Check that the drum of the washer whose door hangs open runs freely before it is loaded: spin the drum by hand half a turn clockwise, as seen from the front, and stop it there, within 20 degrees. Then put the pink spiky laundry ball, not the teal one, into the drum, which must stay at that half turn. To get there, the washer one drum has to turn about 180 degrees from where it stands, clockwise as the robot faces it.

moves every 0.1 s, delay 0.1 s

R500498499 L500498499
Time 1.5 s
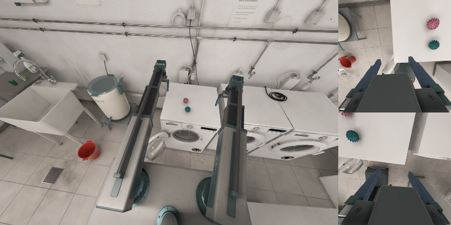C553 R606674402500600500599500486080e595611379 L485674450500600500599500486080e481611424

R497498494 L505498502503501500500
R492498486500502500500 L514498506507502499500
R487498477500503500500 L524496509511503498500
R483498469500503500500 L532494513515504497500
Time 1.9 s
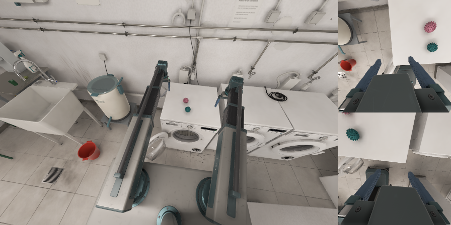C553 R603674398500600500599500484080e594611376 L489674452501600507599500484080e483611422

R481498465500504500500 L538491514517505497500
R481498464500505500500 L539489514518506496500
R482498464500504500500 L540486512518506496500
R481498464500504500500 L540484510518505495500
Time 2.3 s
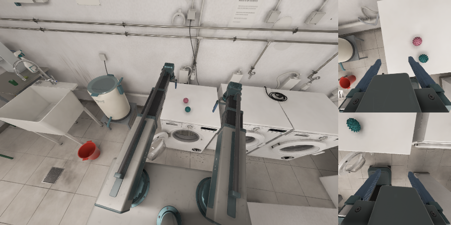C553 R595674383501600500598500478080e586611363 L505671458507595531597500477080e493611415

R482498464500504500500 L541481508518505495500
R482498464500504501500 L541479507517505494500
R482498464500504501500 L541477504517506494500
R482498464500505500500 L540474502517506494500
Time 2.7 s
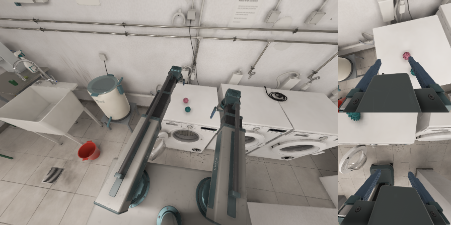C553 R588674368500600500596500472080e579611347 L523663462517583553595500469080e503611405

R484498466499504500500 L537474499516505494500
R486498471499503500500 L531476498514504495500
R489499478500503500500 L525480497511503496500
R492499483 L518484497508502496500
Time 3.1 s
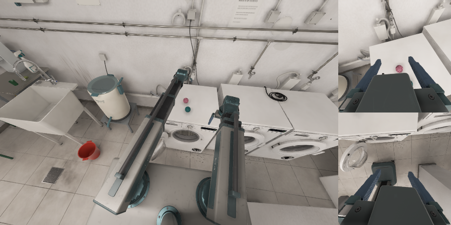C553 R581674355500600500594500467080e572611333 L539654462527568568593500462080e511611396

R495499489500501500500 L510490498505502497500
L503495498502501499500
L500498499
hold
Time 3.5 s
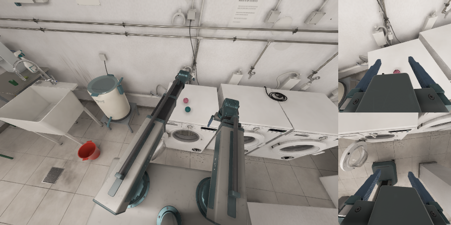C553 R579674352500600500594500465080e570611329 L543651461531563571592500461080e513611393

hold
hold
L499498498
L498498497
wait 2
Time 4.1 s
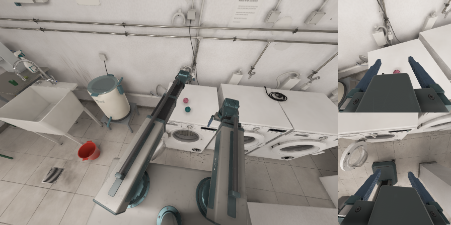C553 R579674352500600500594500465080e570611329 L543651461531563571592500461080e513611393

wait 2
R499502498e500504500 L499502499e500504500
R499507498e500509500 L499507499e500509500
R499512499e501514500 L500512499e500514500
R500517499e501518501 L500516499e500518500
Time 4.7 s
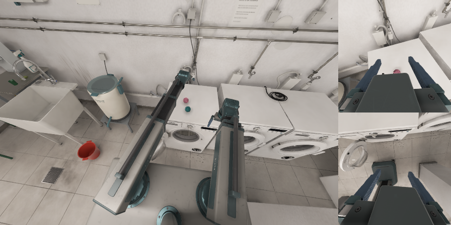C553 R579674352500600500594500465080e570611329 L542651461531563571592500461080e513611393

R500521499e501521500 L499520499e500521500
R499524499e500522500 L499523498e500522501
R499527499e500522500 L499527498e501522502
R499527499e500522500 L500526499e501522502
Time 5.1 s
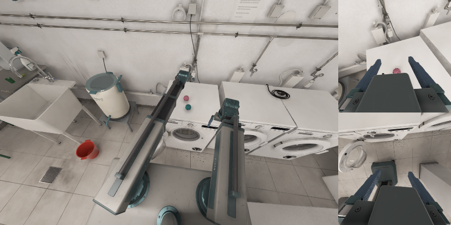C553 R579674352500600500594500465080e570611329 L542651461530563571592500461080e513611393

R500528499e501522500 L500524499e501522502
R500527499e501522500 L499523499e500522500
R500528499e501522500 L499524499e500522501
R499528499e500522500 L499524499e500522501
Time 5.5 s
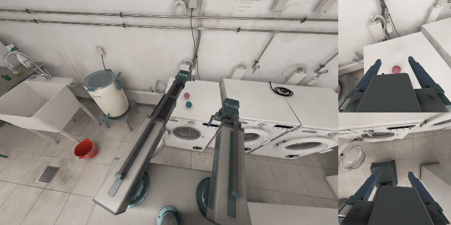C553 R580674352500600500594500465080e570611329 L543651461530564570592500461080e513611393

R499528499e500522500 L500523499e500522500
R499528499e500522500 L500523499e500522500
R500528499e500522500 L500523499e500522500
R500527499e501522500 L499523498e500522500
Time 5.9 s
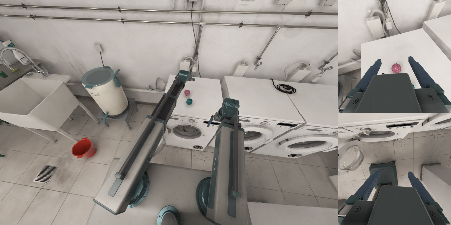C553 R579674352500600500594500465080e570611329 L543651461530564570592500461080e513611393

R499527499e500522500 L499523498e500522500
R499527499e500522500 L499522499e500522500
R499528499e500522500 L499523499e500522501
R500527499e501522500 L500523499e500522501
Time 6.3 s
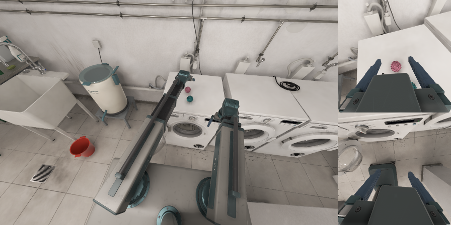C553 R579674352500600500594500465080e570611329 L543651461530564571592500461080e513611393

R500527499e501522500 L500523499e500522501
R500528499e500522500 L500524499e500522501
R499527499e500522500 L499523499e500522500
R499527499e500522500 L499523499e500522500
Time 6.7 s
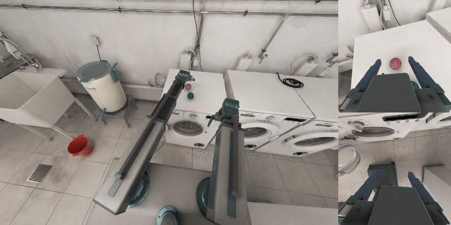C553 R580674352500600500594500465080e570611329 L543651461530564570592500461080e513611393

R499527499e500522500 L499523499e500522500
R500525499e501522500 L500521499e500522499
R500521499e501522500 L500517499e499522498
R500516499e500517500 L499513499e499517498
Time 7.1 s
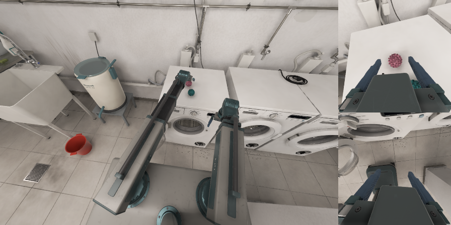C553 R579674352500600500594500465080e570611329 L543651461530564571592500461080e513611393

R499508499e500510500 L499507498e499510499
R499502499 Le500503500
L500498499
hold
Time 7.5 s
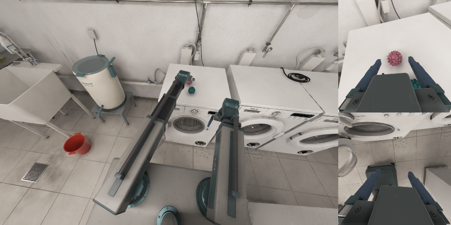C553 R579674352500600500594500465080e570611329 L543651461531563572592500461080e513611392

hold
hold
L501504504497500501500
L503510510494500503500
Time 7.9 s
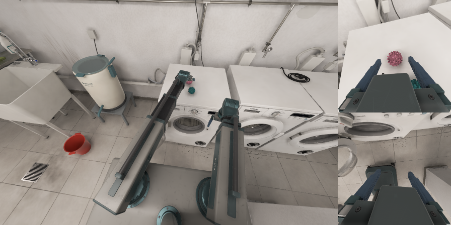C553 R579674352500600500594500465080e570611329 L543651461530563571592500461080e513611393

R500499499 L505515514491500504500
L506519513488500505500
L505520512486500506500
L504519510486500506500
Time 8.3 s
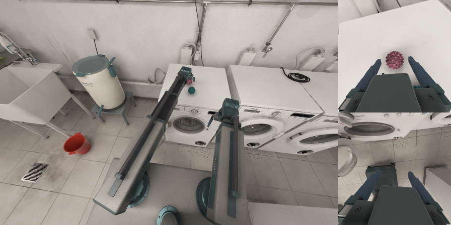C553 R580674352500600500594500465080e570611329 L545658467526575561592500461080e518611404

L503515508488500505500
L502511506490500504500
L501508504492500503500
L501505502495500502500
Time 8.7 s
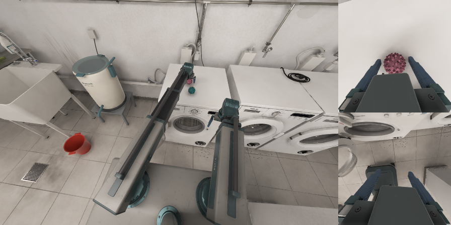C553 R579674351500600500594500465080e570611329 L546665471520586547592500461080e523611417

L500501501497500501500
L500499499
hold
L500498499500500500477
hold
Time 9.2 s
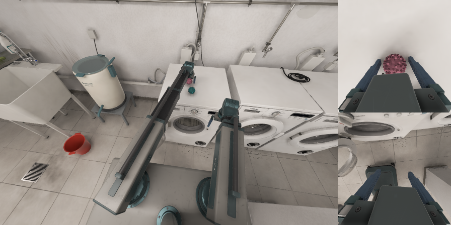C553 R580674351500600500594500465080e570611329 L547666471519588544592500461080e524611420

hold
hold
hold
hold
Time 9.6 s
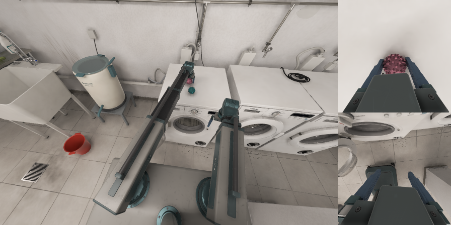C553 R580674351500600500594500465080e570611329 L547666471519588543592500461063e525611420

hold
L499498499501500500493
hold
L500498499500500500504
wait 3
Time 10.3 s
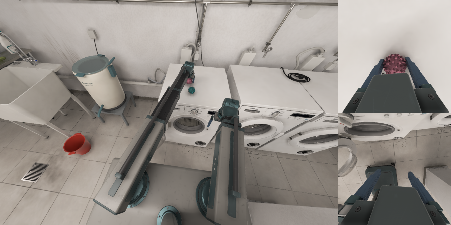C553 R579674351500600500594500465080e570611329 L547666471519588544592500461062e525611420

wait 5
L500498500
hold
hold
hold
R496498505503497502500 L499493499504500498500
R492498511506494504500 L498488498509500496500
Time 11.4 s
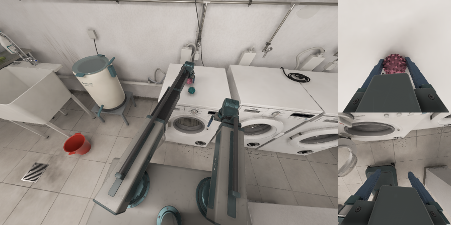C553 R579674352500600500594500466080e570611328 L547666471519588544592500461062e525611420

R488497515509491506500 L495481496513500494500
R485495519511489507500 L493475494516500493500
R483493521512488507500 L490472489517499492500
R483492521513488507500 L486470483517499493500
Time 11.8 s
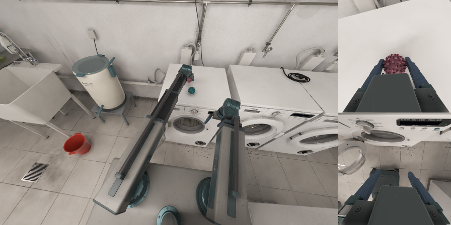C553 R574673359490599513597513481080e571611328 L545658470526575561592499461062e519611410

R482490520513488508500 L479473473514499494500
R482489520514489508500 L474478464511499495500
R482487519514489507500 L472486458507500497500
R482485517514489507500 L474493454503500499500
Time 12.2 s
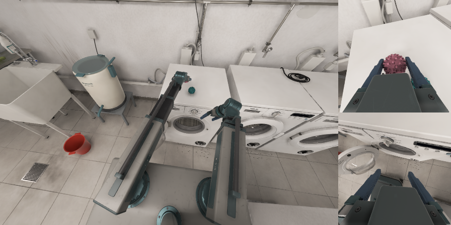C553 R567669369475592529597525502080e572611328 L536649457531560574592499462062e508611390

R482483517514489506500 L478498452500500500500
R481482516514489506500 L483502450498500501500
R480481515514489506500 L487505448497501502500
R481480513514489506500 L490507447496502502500
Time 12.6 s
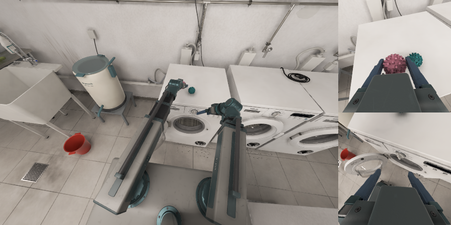C553 R559663376461582542592531524080e573611327 L527649436531560574592499462062e498611369

R483481511513490505500 L492509447495502502500
R485483509511492504500 L494510447494502503500
R488486506509494503500 L495512446493503504500
R492489504506496503500 L494515447491503504500
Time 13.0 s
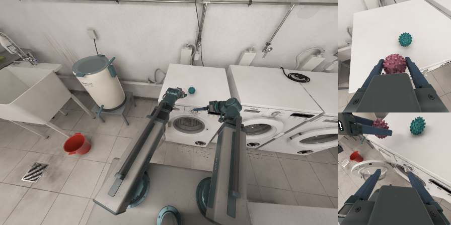C553 R552656381450571550585531542080e573611328 L524653413531567568591500459062e494611350

R496493502503498502500 L495519449488503505500
L496522452485502507500
L496523459484502508500
L496521467483502508500
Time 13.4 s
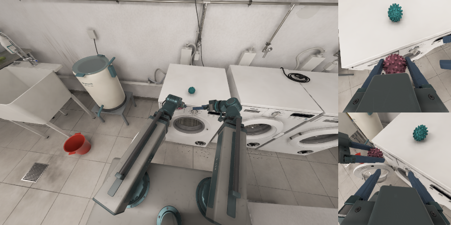C553 R550654382447568551584531545080e573611328 L521662392526581553590500456062e493611337

L497518475485502508500
L498513481487501507500
L498509486490501505500
L498505490493501503500
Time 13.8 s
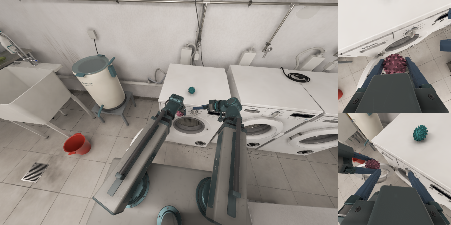C553 R550654382447568551584531545080e573611328 L520669382518592534589500454062e497611337

hold
hold
L500499499
hold
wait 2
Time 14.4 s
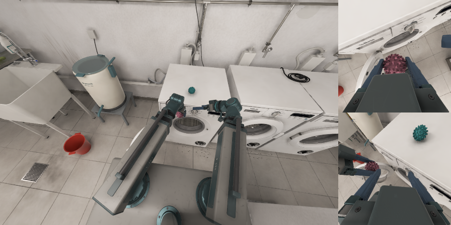C553 R550654382447568551584531545080e573611328 L520670380516594530588500453062e498611339

R499499499
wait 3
R499499499 L499500500
R499501499 L499502500
R500505499e500507499 L500505499e501507500
R500509499e500510499 L500509499e501510500
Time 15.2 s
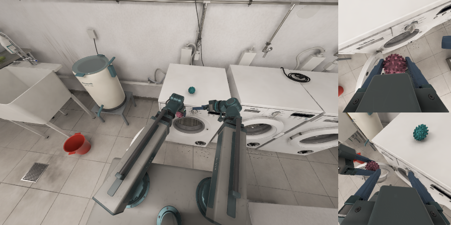C553 R550654382447568551584531545080e573611328 L520670380516594530588500453062e497611339

R500512499e500514499 L500512499e501514500
R499515499e500516499 L499515499e500516500
R499518499e499519499 L499518499e501519501
R500521499e499521500 L500522500e501521502
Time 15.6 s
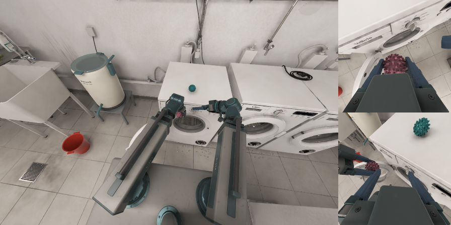C553 R550654382447568551584531545080e573610328 L520670380516594530588500453062e498610339

R500524500e499522501 L500525500e502522503
R500527500e498522502 L500527499e502522504
R500526499e498522501 L499527499e502522503
R500525499e499522500 L499527499e501522502
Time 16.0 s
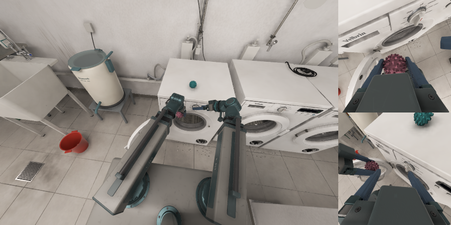C553 R550654382448569550584531545080e573610328 L520670380516594529588500453062e498610339

R500525499e499522500 L500527500e501522502
R499524499e499522500 L500526500e501522501
R499523499e500522499 L500525499e501522500
R500524500e499522500 L499527499e501522501
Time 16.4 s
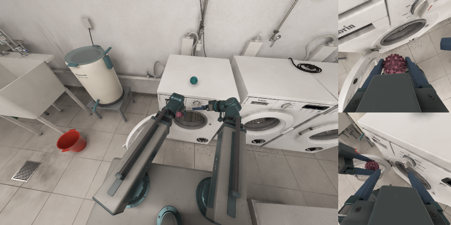C553 R550654382448569550584531545080e573610328 L520670380516594529588500453062e498610340

R500524500502500501500e500522500 L500527499e501522501
R500524499e499522500 L500527500e501522501
R500524499e500522500 L500527499e501522501
R500525500e500522501 L499527499e501522501
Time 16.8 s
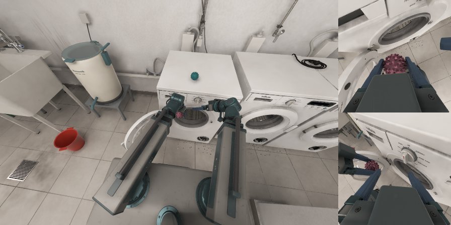C553 R550654382448569550584530545080e573610328 L520670380515594529588500453062e498610340

R500523500e500522500 L499525499e500522500
R499523499e500522500 L499526500e501522501
R500524499e500522500 L500526500e501522502
R500525499e499522501 L500527500e502522502
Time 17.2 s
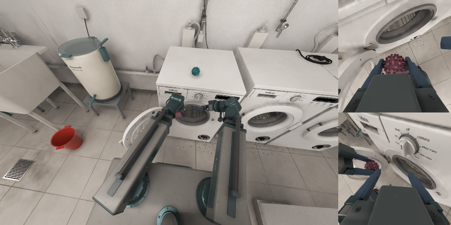C553 R550654382448569551584530545080e573610328 L520670380516594529588500453062e498610339

R500525499e500522501 L500527499e501522501
R499523499e500522500 L500526499e501522500
R499523500e500522500 L500526499e501522500
R500524500e500522501 L500526500e501522501
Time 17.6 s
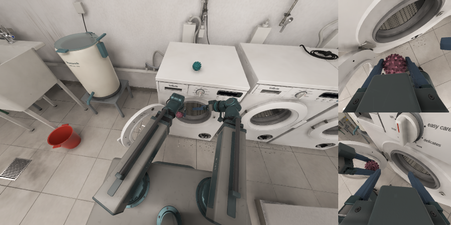C553 R550654382448569551584530545080e573610328 L520670380516594529588500453062e498610340

R500524500e500522501 L499526500e501522501
R500524499e500522500 L499526500e501522501
R500525499e500522500 L500527499e501522501
R500524499e500522500 L500526499e501522501
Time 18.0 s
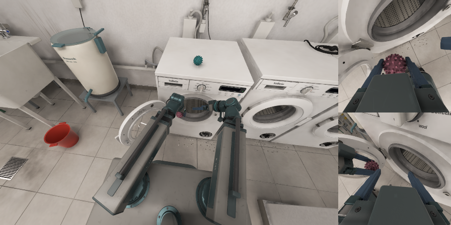C553 R550654382448569550584530545080e573610328 L520670380516594529588500453062e498610340

R500524500e500522501 L500527500e501522501
R500523500e500522500 L500526500e501522501
R500523500e500522500 L500526500e501522500
R499524499e499522500 L499526499e501522500
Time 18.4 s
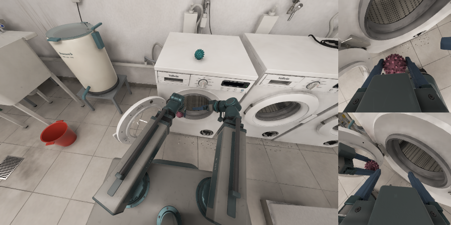C553 R550654382448569551584530545080e573610328 L520670380516594529588500453062e498610340

R499525499e499522500 L499526499e501522501
R500524499e500522500 L500526499e501522501
R500524500e500522500 L500527500e501522501
R500524500e500522500 L500526500e501522501
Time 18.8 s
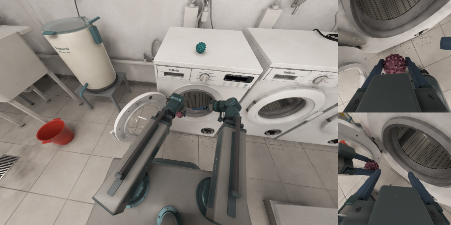C553 R550654382448569551584530545080e573610328 L520670380516594529588500453062e498610339

R500522500e500522500 L500524500e500522500
R500519499e501522498 L500521499e499522498
R500515499e501519498 L499517499e499519497
R499510499e500513499 L499511500e500513499
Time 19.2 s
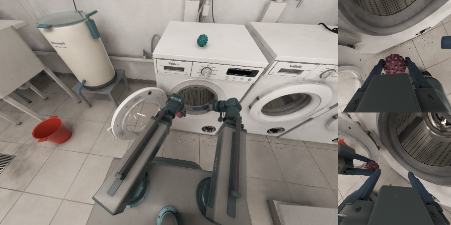C553 R550654382448568551584531545080e573610328 L520670380516594530588500453062e498610339

R499506500e500507500 L500506500e501507501
R500503500e500504500 L500503500e501504501
hold
hold
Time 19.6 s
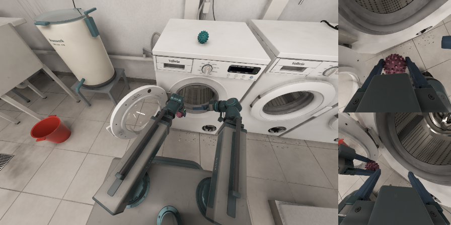C553 R550654382447568551584531545080e573611327 L520670380516594530588500453062e498611339

L500499499
R499501499 L500501499
R499506499e500507500 L500506499e501507500
R500512500e500513500 L500512500e501513500
R500518500e500518501 L500518500e501518501
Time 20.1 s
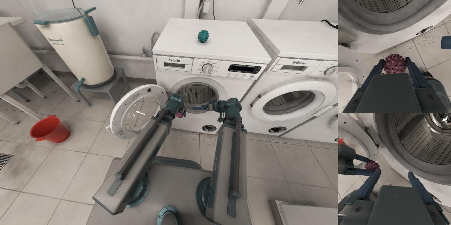C553 R550654382447568551584531545080e573610327 L520670380516594530588500453062e498610339

R500523500e500521501 L500523500e501521502
R500527500e498522502 L499527500e502522504
R500527500e498522502 L499528500e502522504
R500525499e499522500 L500526500501500500500e502522502
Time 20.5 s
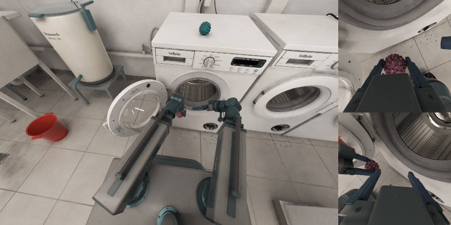C553 R550654382448569551584530545080e573610328 L520670380516594529588500453062e498610339

R500524499e500522500 L500527499e501522501
R500524500e500522500 L500526499e500522500
R500525500e500522501 L500527500e500522501
R500524500e500522500 L500526500e500522501
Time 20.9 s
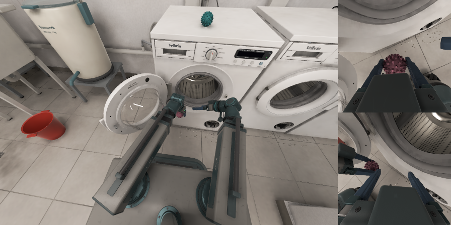C553 R550654382448569550584530545080e573610328 L520670380515595529588500453062e498610340

R500524499e500522500 L500527500e500522501
R500523499e500522500 L500525499e500522500
R500524500e500522500 L500526499e500522500
R500523500e500522500 L500525500e500522500
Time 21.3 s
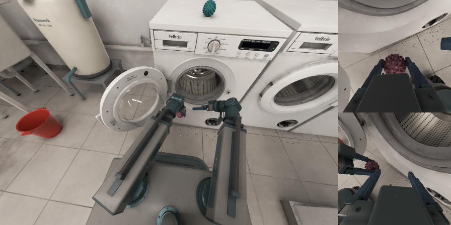C553 R550654382448569551584530545080e573610328 L520670380515594529588500453062e498610340

R499524500e500522500 L500526500e500522501
R500523499e500522500 L499525500e499522500
R500520500e501522499 L499522500e499522498
R500515500e501519498 L500517500e498519497
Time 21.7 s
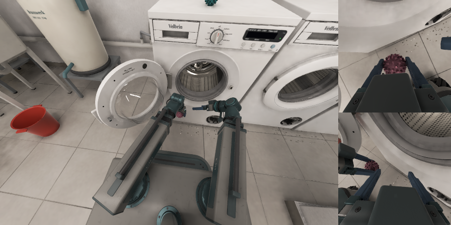C553 R550654382448569551584530545080e573610328 L520670380515594529588500453062e498610340

R500508500e501511499 L500509499e499511498
hold
L500498500
hold
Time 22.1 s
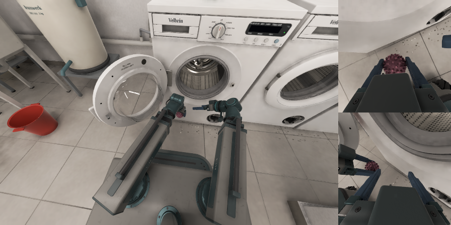C553 R550654382447568551584531545080e573611328 L520670380516594530588500453062e498611339

hold
hold
R495492504504500502500
R490485510508499504500
R487477517513499505500
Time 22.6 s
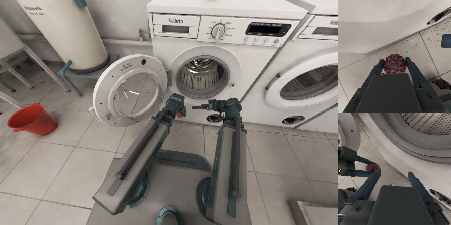C553 R549652383446565554583530547080e573611327 L520670380516594530588500453062e498611339

R486472523516501505500
R489474529517505502500
R494478534515508499500
R501486535512511495500
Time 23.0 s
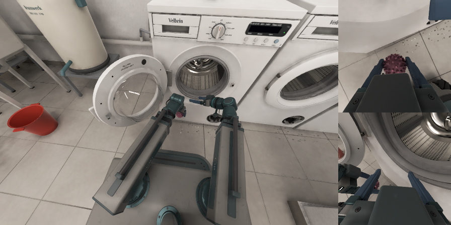C553 R544642395446549569584523549080e570611328 L520670380516594530588500453062e498611339

R507494534509514491500
R511498532507514489500
R513499531505514489500
R515499530504514488500
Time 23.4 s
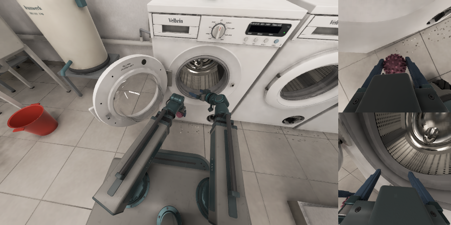C553 R548640409467546583594505534080e563611333 L520670380516594530588500453062e498611339

R517497530504514488500
R516496530504512488500
R515496529503510488500
R513497526502509488500
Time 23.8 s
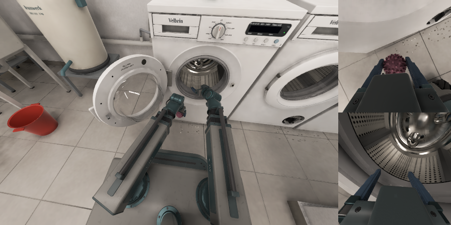C553 R554639422491545589598487516080e556611341 L520670380516594530588500453062e498611339

R510497524501508489500
R507498521500506489500
R505500519499506488500
R506502518497506488500
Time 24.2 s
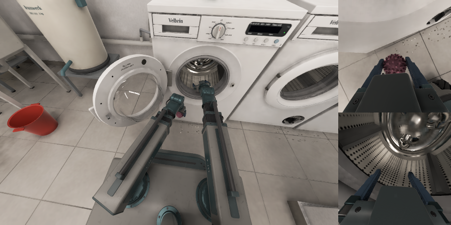C553 R558639433508544589595470506080e551611351 L520670380516594530588500453062e498611339

R508503519496507487500
R511504520494508487500
R515504522493510486500
R519503525493511486500
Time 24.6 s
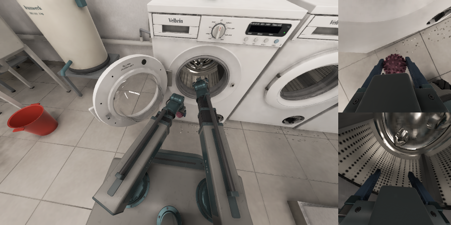C553 R562641441526547584588453499080e545611362 L520670380516594530588500453062e498611339

R522502527492511487500
R526502528491511488500
R529501527491511488500
R534500525490512489500
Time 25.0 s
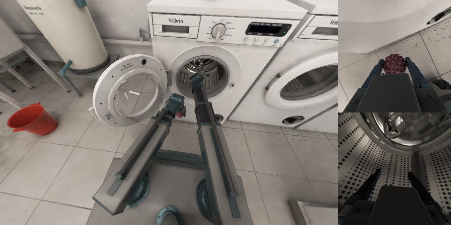C553 R573642453549550572577436492080e542611381 L520670380516594530588500453062e498611339

R538499522490512489500
R543497519490511489500
R546496515490511490500
R544495511491510491500
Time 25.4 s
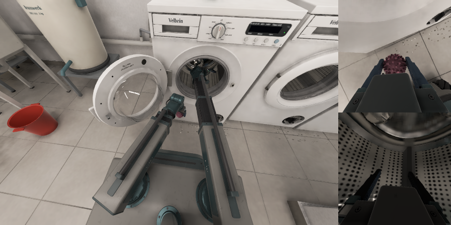C553 R590643462568550554564424491080e545611402 L520670380516594530588500453062e498611339

R539494507492509492500
R531495503494506494500
R521496502496504496500
R511497501
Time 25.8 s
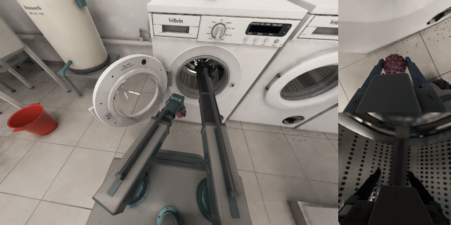C553 R605641465578548540555417493080e553611415 L520670380516594530588500453062e498611339

hold
hold
R499498499
R499499499500501500472
R497502500500501503500
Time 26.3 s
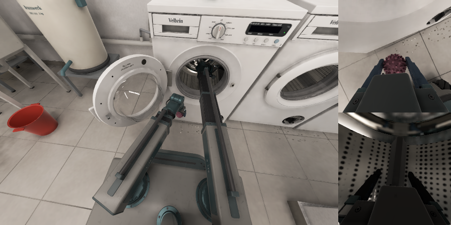C553 R607641465579548539554416493080e555611417 L520670380516594530588500453062e498611339

R494507501501500506500
R490512500502501509500
R484518500502501513500
R480521501502501515500
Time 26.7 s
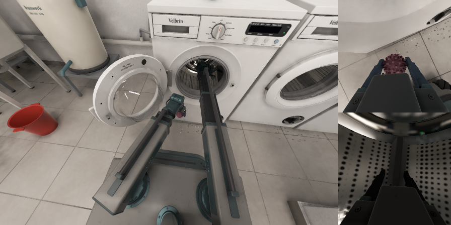C553 R605645466575553538560421491052e555611417 L520670380516594530588500453062e498611339

R477523501502502518500
R474523502503502519500
R471522502503501520500
R471519503503501519500
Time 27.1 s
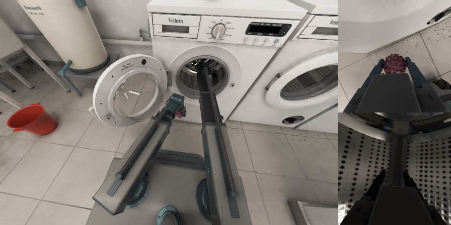C553 R595655466561569539578439487052e554611418 L520670380516594530588500453062e498611339

R469517503502501519500
R468514503503501519500
R467511503503501519500
R466509504503501519500
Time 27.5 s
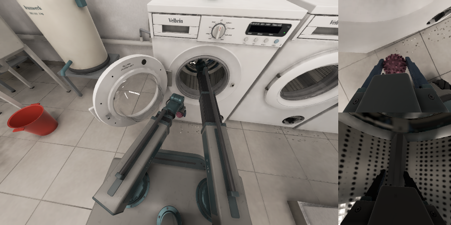C553 R582663468540582541592464484052e554611418 L520670380516594530588500453062e498611339

R465506505503500519500
R465503506504500519500
R465500506504500519500
R465498507504501519500
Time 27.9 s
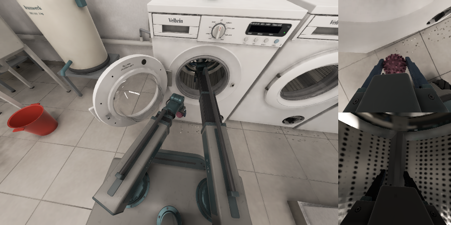C553 R567666470516588545598492482052e554611417 L520670380516594530588500453062e498611339

R465495507504501519500
R465493507504500519500
R465490507504500519500
R466487507504501519500
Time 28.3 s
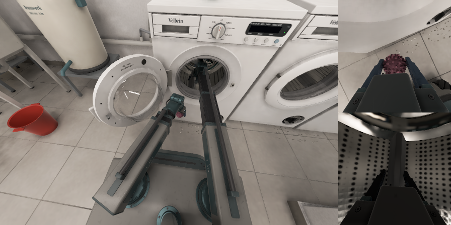C553 R552665473491586551596521481052e554611417 L520670380516594530588500453062e498611339

R468485508504501519500
R470482508504501519500
R471480507504501519500
R472477507505501518500
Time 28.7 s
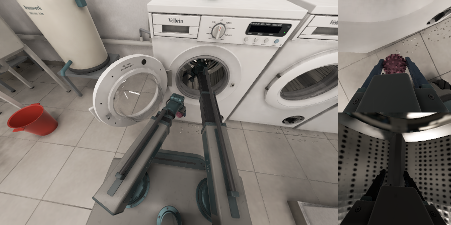C553 R538659477469577556586548482052e555611418 L520670380516594530588500453062e498611339

R473475507505501518500
R475473507504501519500
R477472507504501519500
R480470507504501519500
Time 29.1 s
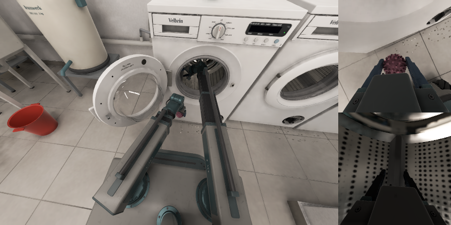C553 R526650480450562561569571484052e554611417 L520670380516594530588500453062e498611339

R481468507505502519500
R484467507505502518500
R485466506504502519500
R488466505504502519500
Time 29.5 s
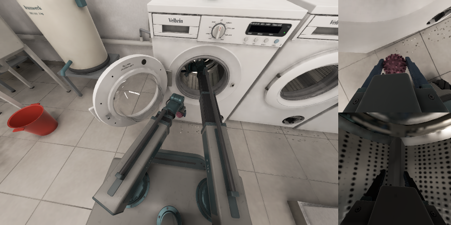C553 R518637483438542566546588488052e554611417 L520670380516594530588500453062e498611339

R491464505504502519500
R494464505504502519500
R496464504504502519500
R498463503504501519500
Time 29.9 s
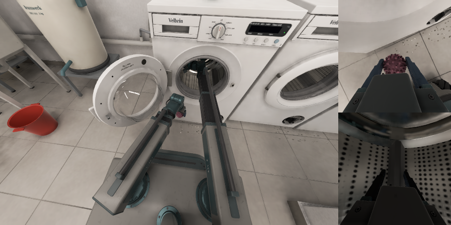C553 R514623486431519570519598492052e554611417 L520670380516594530588500453062e498611339

R500463503504502519500
R503463503504502519500
R505464502504502519500
R508464501504502519500
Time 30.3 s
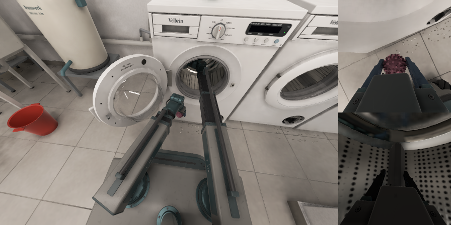C553 R514609487431495572491600498052e555611417 L520670380516594530588500453062e498611339

R509465501504502519500
R510469501503502517500
R510474500503501515500
R510478499502501512500
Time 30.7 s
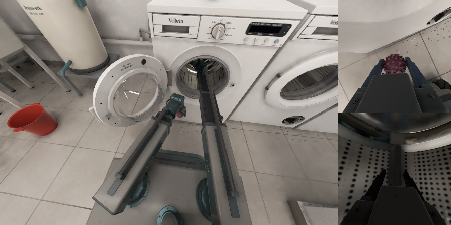C553 R518595488437474574465594503052e554611417 L520670380516594530588500453062e498611339

R509481499502501510500
R507486499502501508500
R505489499501500506500
R502493500501500503500
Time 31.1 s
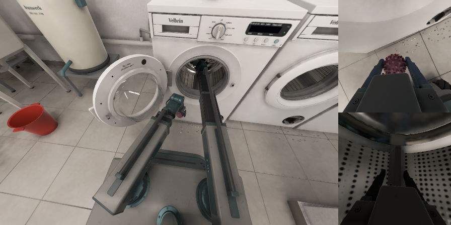C553 R522588488443463573451587506052e554611417 L520670380516594530588500453062e498611339

R501496500
hold
hold
R510502493499503498528
R521506484498506497500
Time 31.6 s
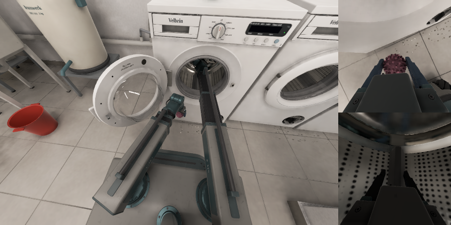C553 R523587488444461573448585507052e555611417 L520670380516594530588500453062e498611339

R530509473497509495500
R533512465496512494500
R527511457496512494500
R517510451496511495500 L501498500500500499500
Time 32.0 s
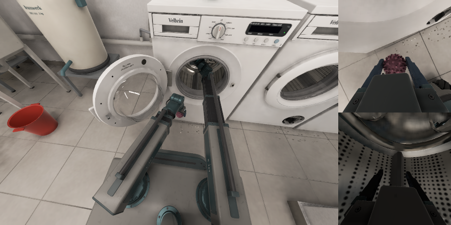C553 R534591477452468582455589509073e560611402 L520670380516594530588500453062e498611339

R510508448497510496500 L507496503502500496500
R506506446498508496500 L515492506505500493500
R506505446499505496500 L523487509508499489500
R509504446499503496500 L527483511510499486500
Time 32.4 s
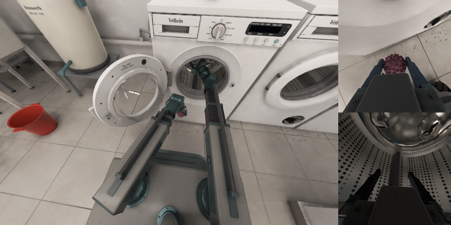C553 R540595455462475589463592511080e559611375 L523669382521592533588497453062e498611338

R511502447500500496500 L528479512511499485500
R513501447501498495500 L528476512511498485500
R515500447502497495500 L527474511511498485500
R517499448502496496500 L526472510511498485500
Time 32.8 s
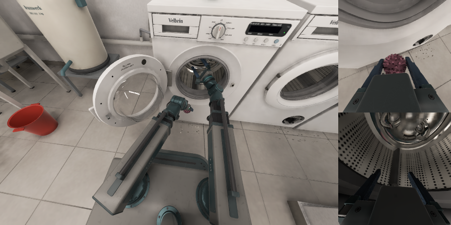C553 R544597432462477590469595511080e563611352 L535661387538580547587485454062e498611335

R519498449502495496500 L525470511511498485500
R522498450503494496500 L524469512511497485500
R525497451503493496500 L524467516511496485500
R528495453504493496500 L523467522510496485500
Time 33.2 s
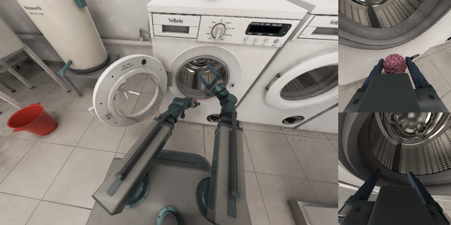C553 R552597409454477586475596512080e572611333 L546649392552561560585473454062e500611332

R531493455505492497500 L522473532507495487500
R533491458506492498500 L521479541504494489500
R531490465506493499500 L519487547502494492500
R527491471505495500500 L515493550500494495500
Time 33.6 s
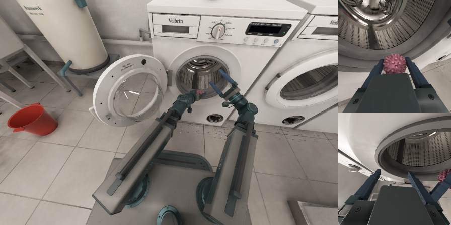C553 R565595389444474579478596516080e586611320 L556638405557543570582462457062e507611340

R521493478504496500500 L512497551498494496500
R515494485503497500500 L511499551497494496500
R508496492 L511500551497495497500
L511501550497496497500
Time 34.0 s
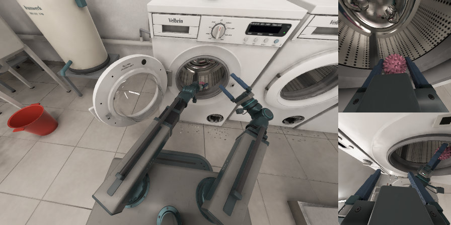C553 R575593379439470574477595519080e596611315 L562637427554541574582455465062e515611359

R500498499501500500500 L511502550496496497500
R500498500 L511503549495496497500
L513505549495497498500
L516508547494497499500
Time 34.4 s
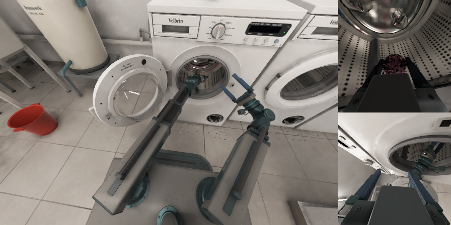C553 R575592379439470573477595520080e597611315 L567638449551544574582450473062e523611381

L521513543492499501500
L524519538489501503500
L523524527487502506500
L519527515486504508500
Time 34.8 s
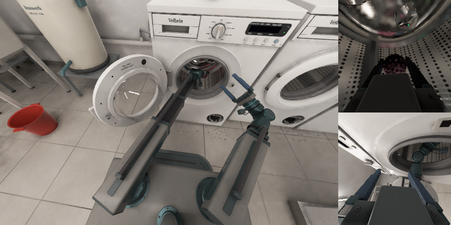C553 R575592379439470573477595520080e597611315 L576645468549554569583448481062e533611403

L513527504485505509500
L508525497486506509500
L504521493488506508500
L502516492489506507500
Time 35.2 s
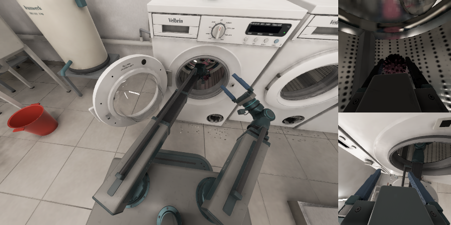C553 R575592379439470573477595520080e597611315 L583657472545573552589456485062e542611417

L501511492491504506500
L500507493494503505500
L499504495495503503500
L499502497496502502500
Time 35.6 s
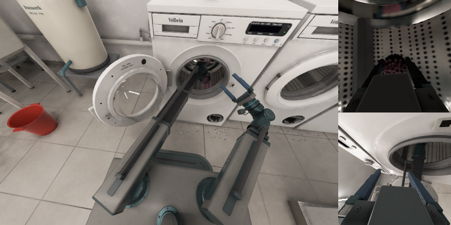C553 R575592379439469573477595520080e597611315 L583663469541582540591462485062e545611422

hold
L500498499
hold
hold
L500497500500500500518
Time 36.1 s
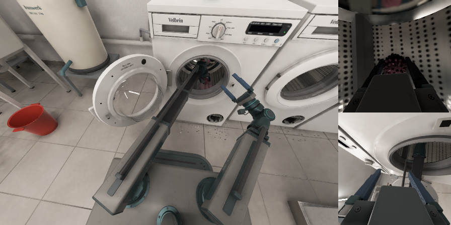C553 R575592379439469573477595520080e597611315 L583664468540584536592463484062e545611423

hold
hold
hold
hold
hold
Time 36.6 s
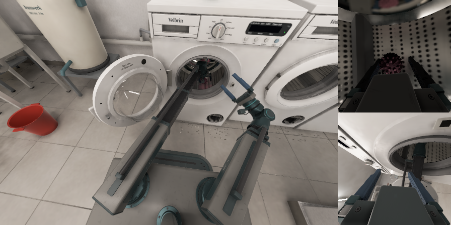C553 R575592379439469573477595520080e597611315 L583664468540584536592463484080e545611423

L498497502502499501500
L495495506505497502500
L493490509509494502500
L492484512514493501500
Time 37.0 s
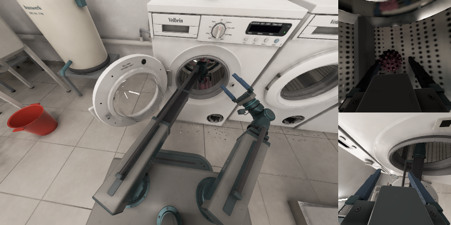C553 R575592379439469573477595520080e597611315 L582663469538583540592465485080e545611422

L494477511516493498500
L496472507517495495500
L498470502515498491500
L499469497511500487500
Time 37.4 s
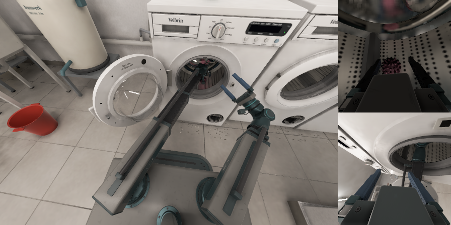C553 R575592379439469573477595520080e597611315 L580656474536571561593465486080e544611413

L497470488509502484500
L496469476507503484500
L494473464505504485500
L492479454503505488500
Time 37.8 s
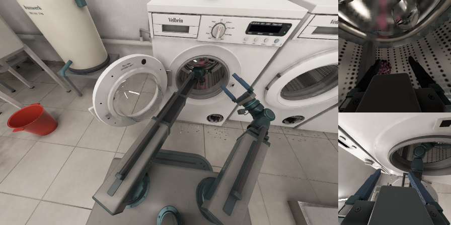C553 R575592379439469573477595520080e597611315 L579644468551552569583449478080e534611403

L489484449501505491500
L488487447500505492500
L486489448499506493500
L485491448498506494500
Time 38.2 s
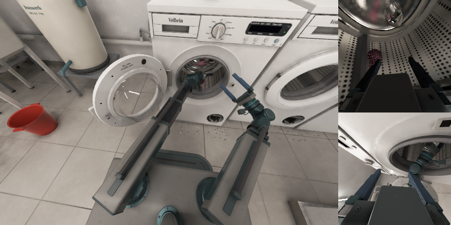C553 R575592379439469573477595520080e597611315 L575637447563541566572437471080e523611384

L484492448498506494500
L485492447498507494500
L486493447497507495500
L486494447497507495500
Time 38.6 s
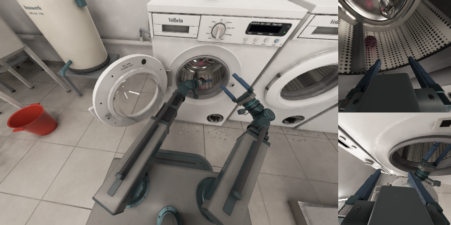C553 R575592379439469573477595520080e597611315 L568634425572537559563430466080e511611365

L487497447496507496500
L488501446494508498500
L490506445493509500500
L492512445491510503500
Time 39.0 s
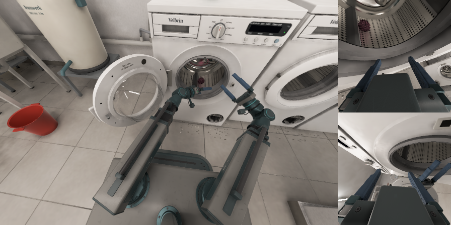C553 R575592379439469573477595520080e597611315 L562633401580536548555424465080e500611348

L494516450490510505500
L494517458489509506500
L495515468491507506500
L496512477493505505500
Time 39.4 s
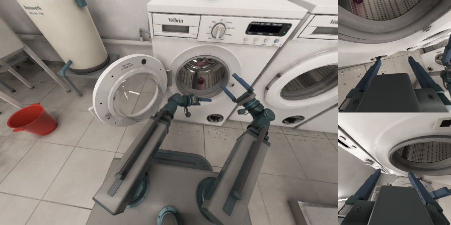C553 R575592379439469573477595520080e597611315 L559640380583546531555423468080e495611338

L497507486496503504500
L499502494498501502500
hold
L500499500
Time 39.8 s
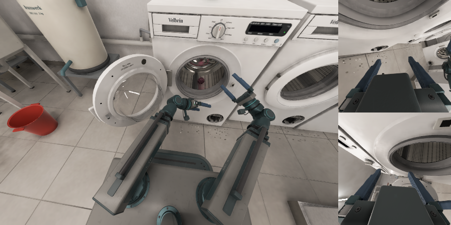C553 R575592379439469573477595520080e597611315 L558644373582552524557423471080e495611335

hold
hold
hold
hold
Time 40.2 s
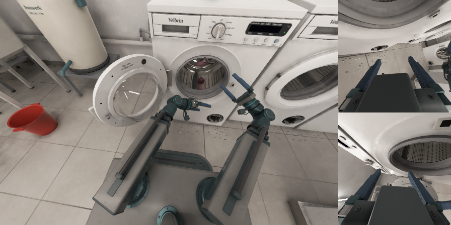C553 R575592379439469573477595520080e597611315 L558644373582552524557423471080e495611335

hold
hold
hold
hold
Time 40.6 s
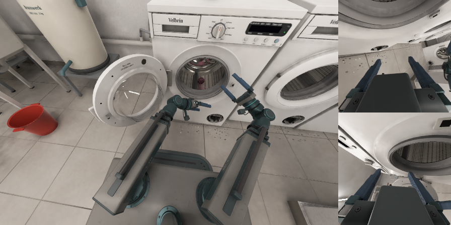C553 R575592379439469573477595520080e597611315 L558644373582552524557423471080e495611335

done
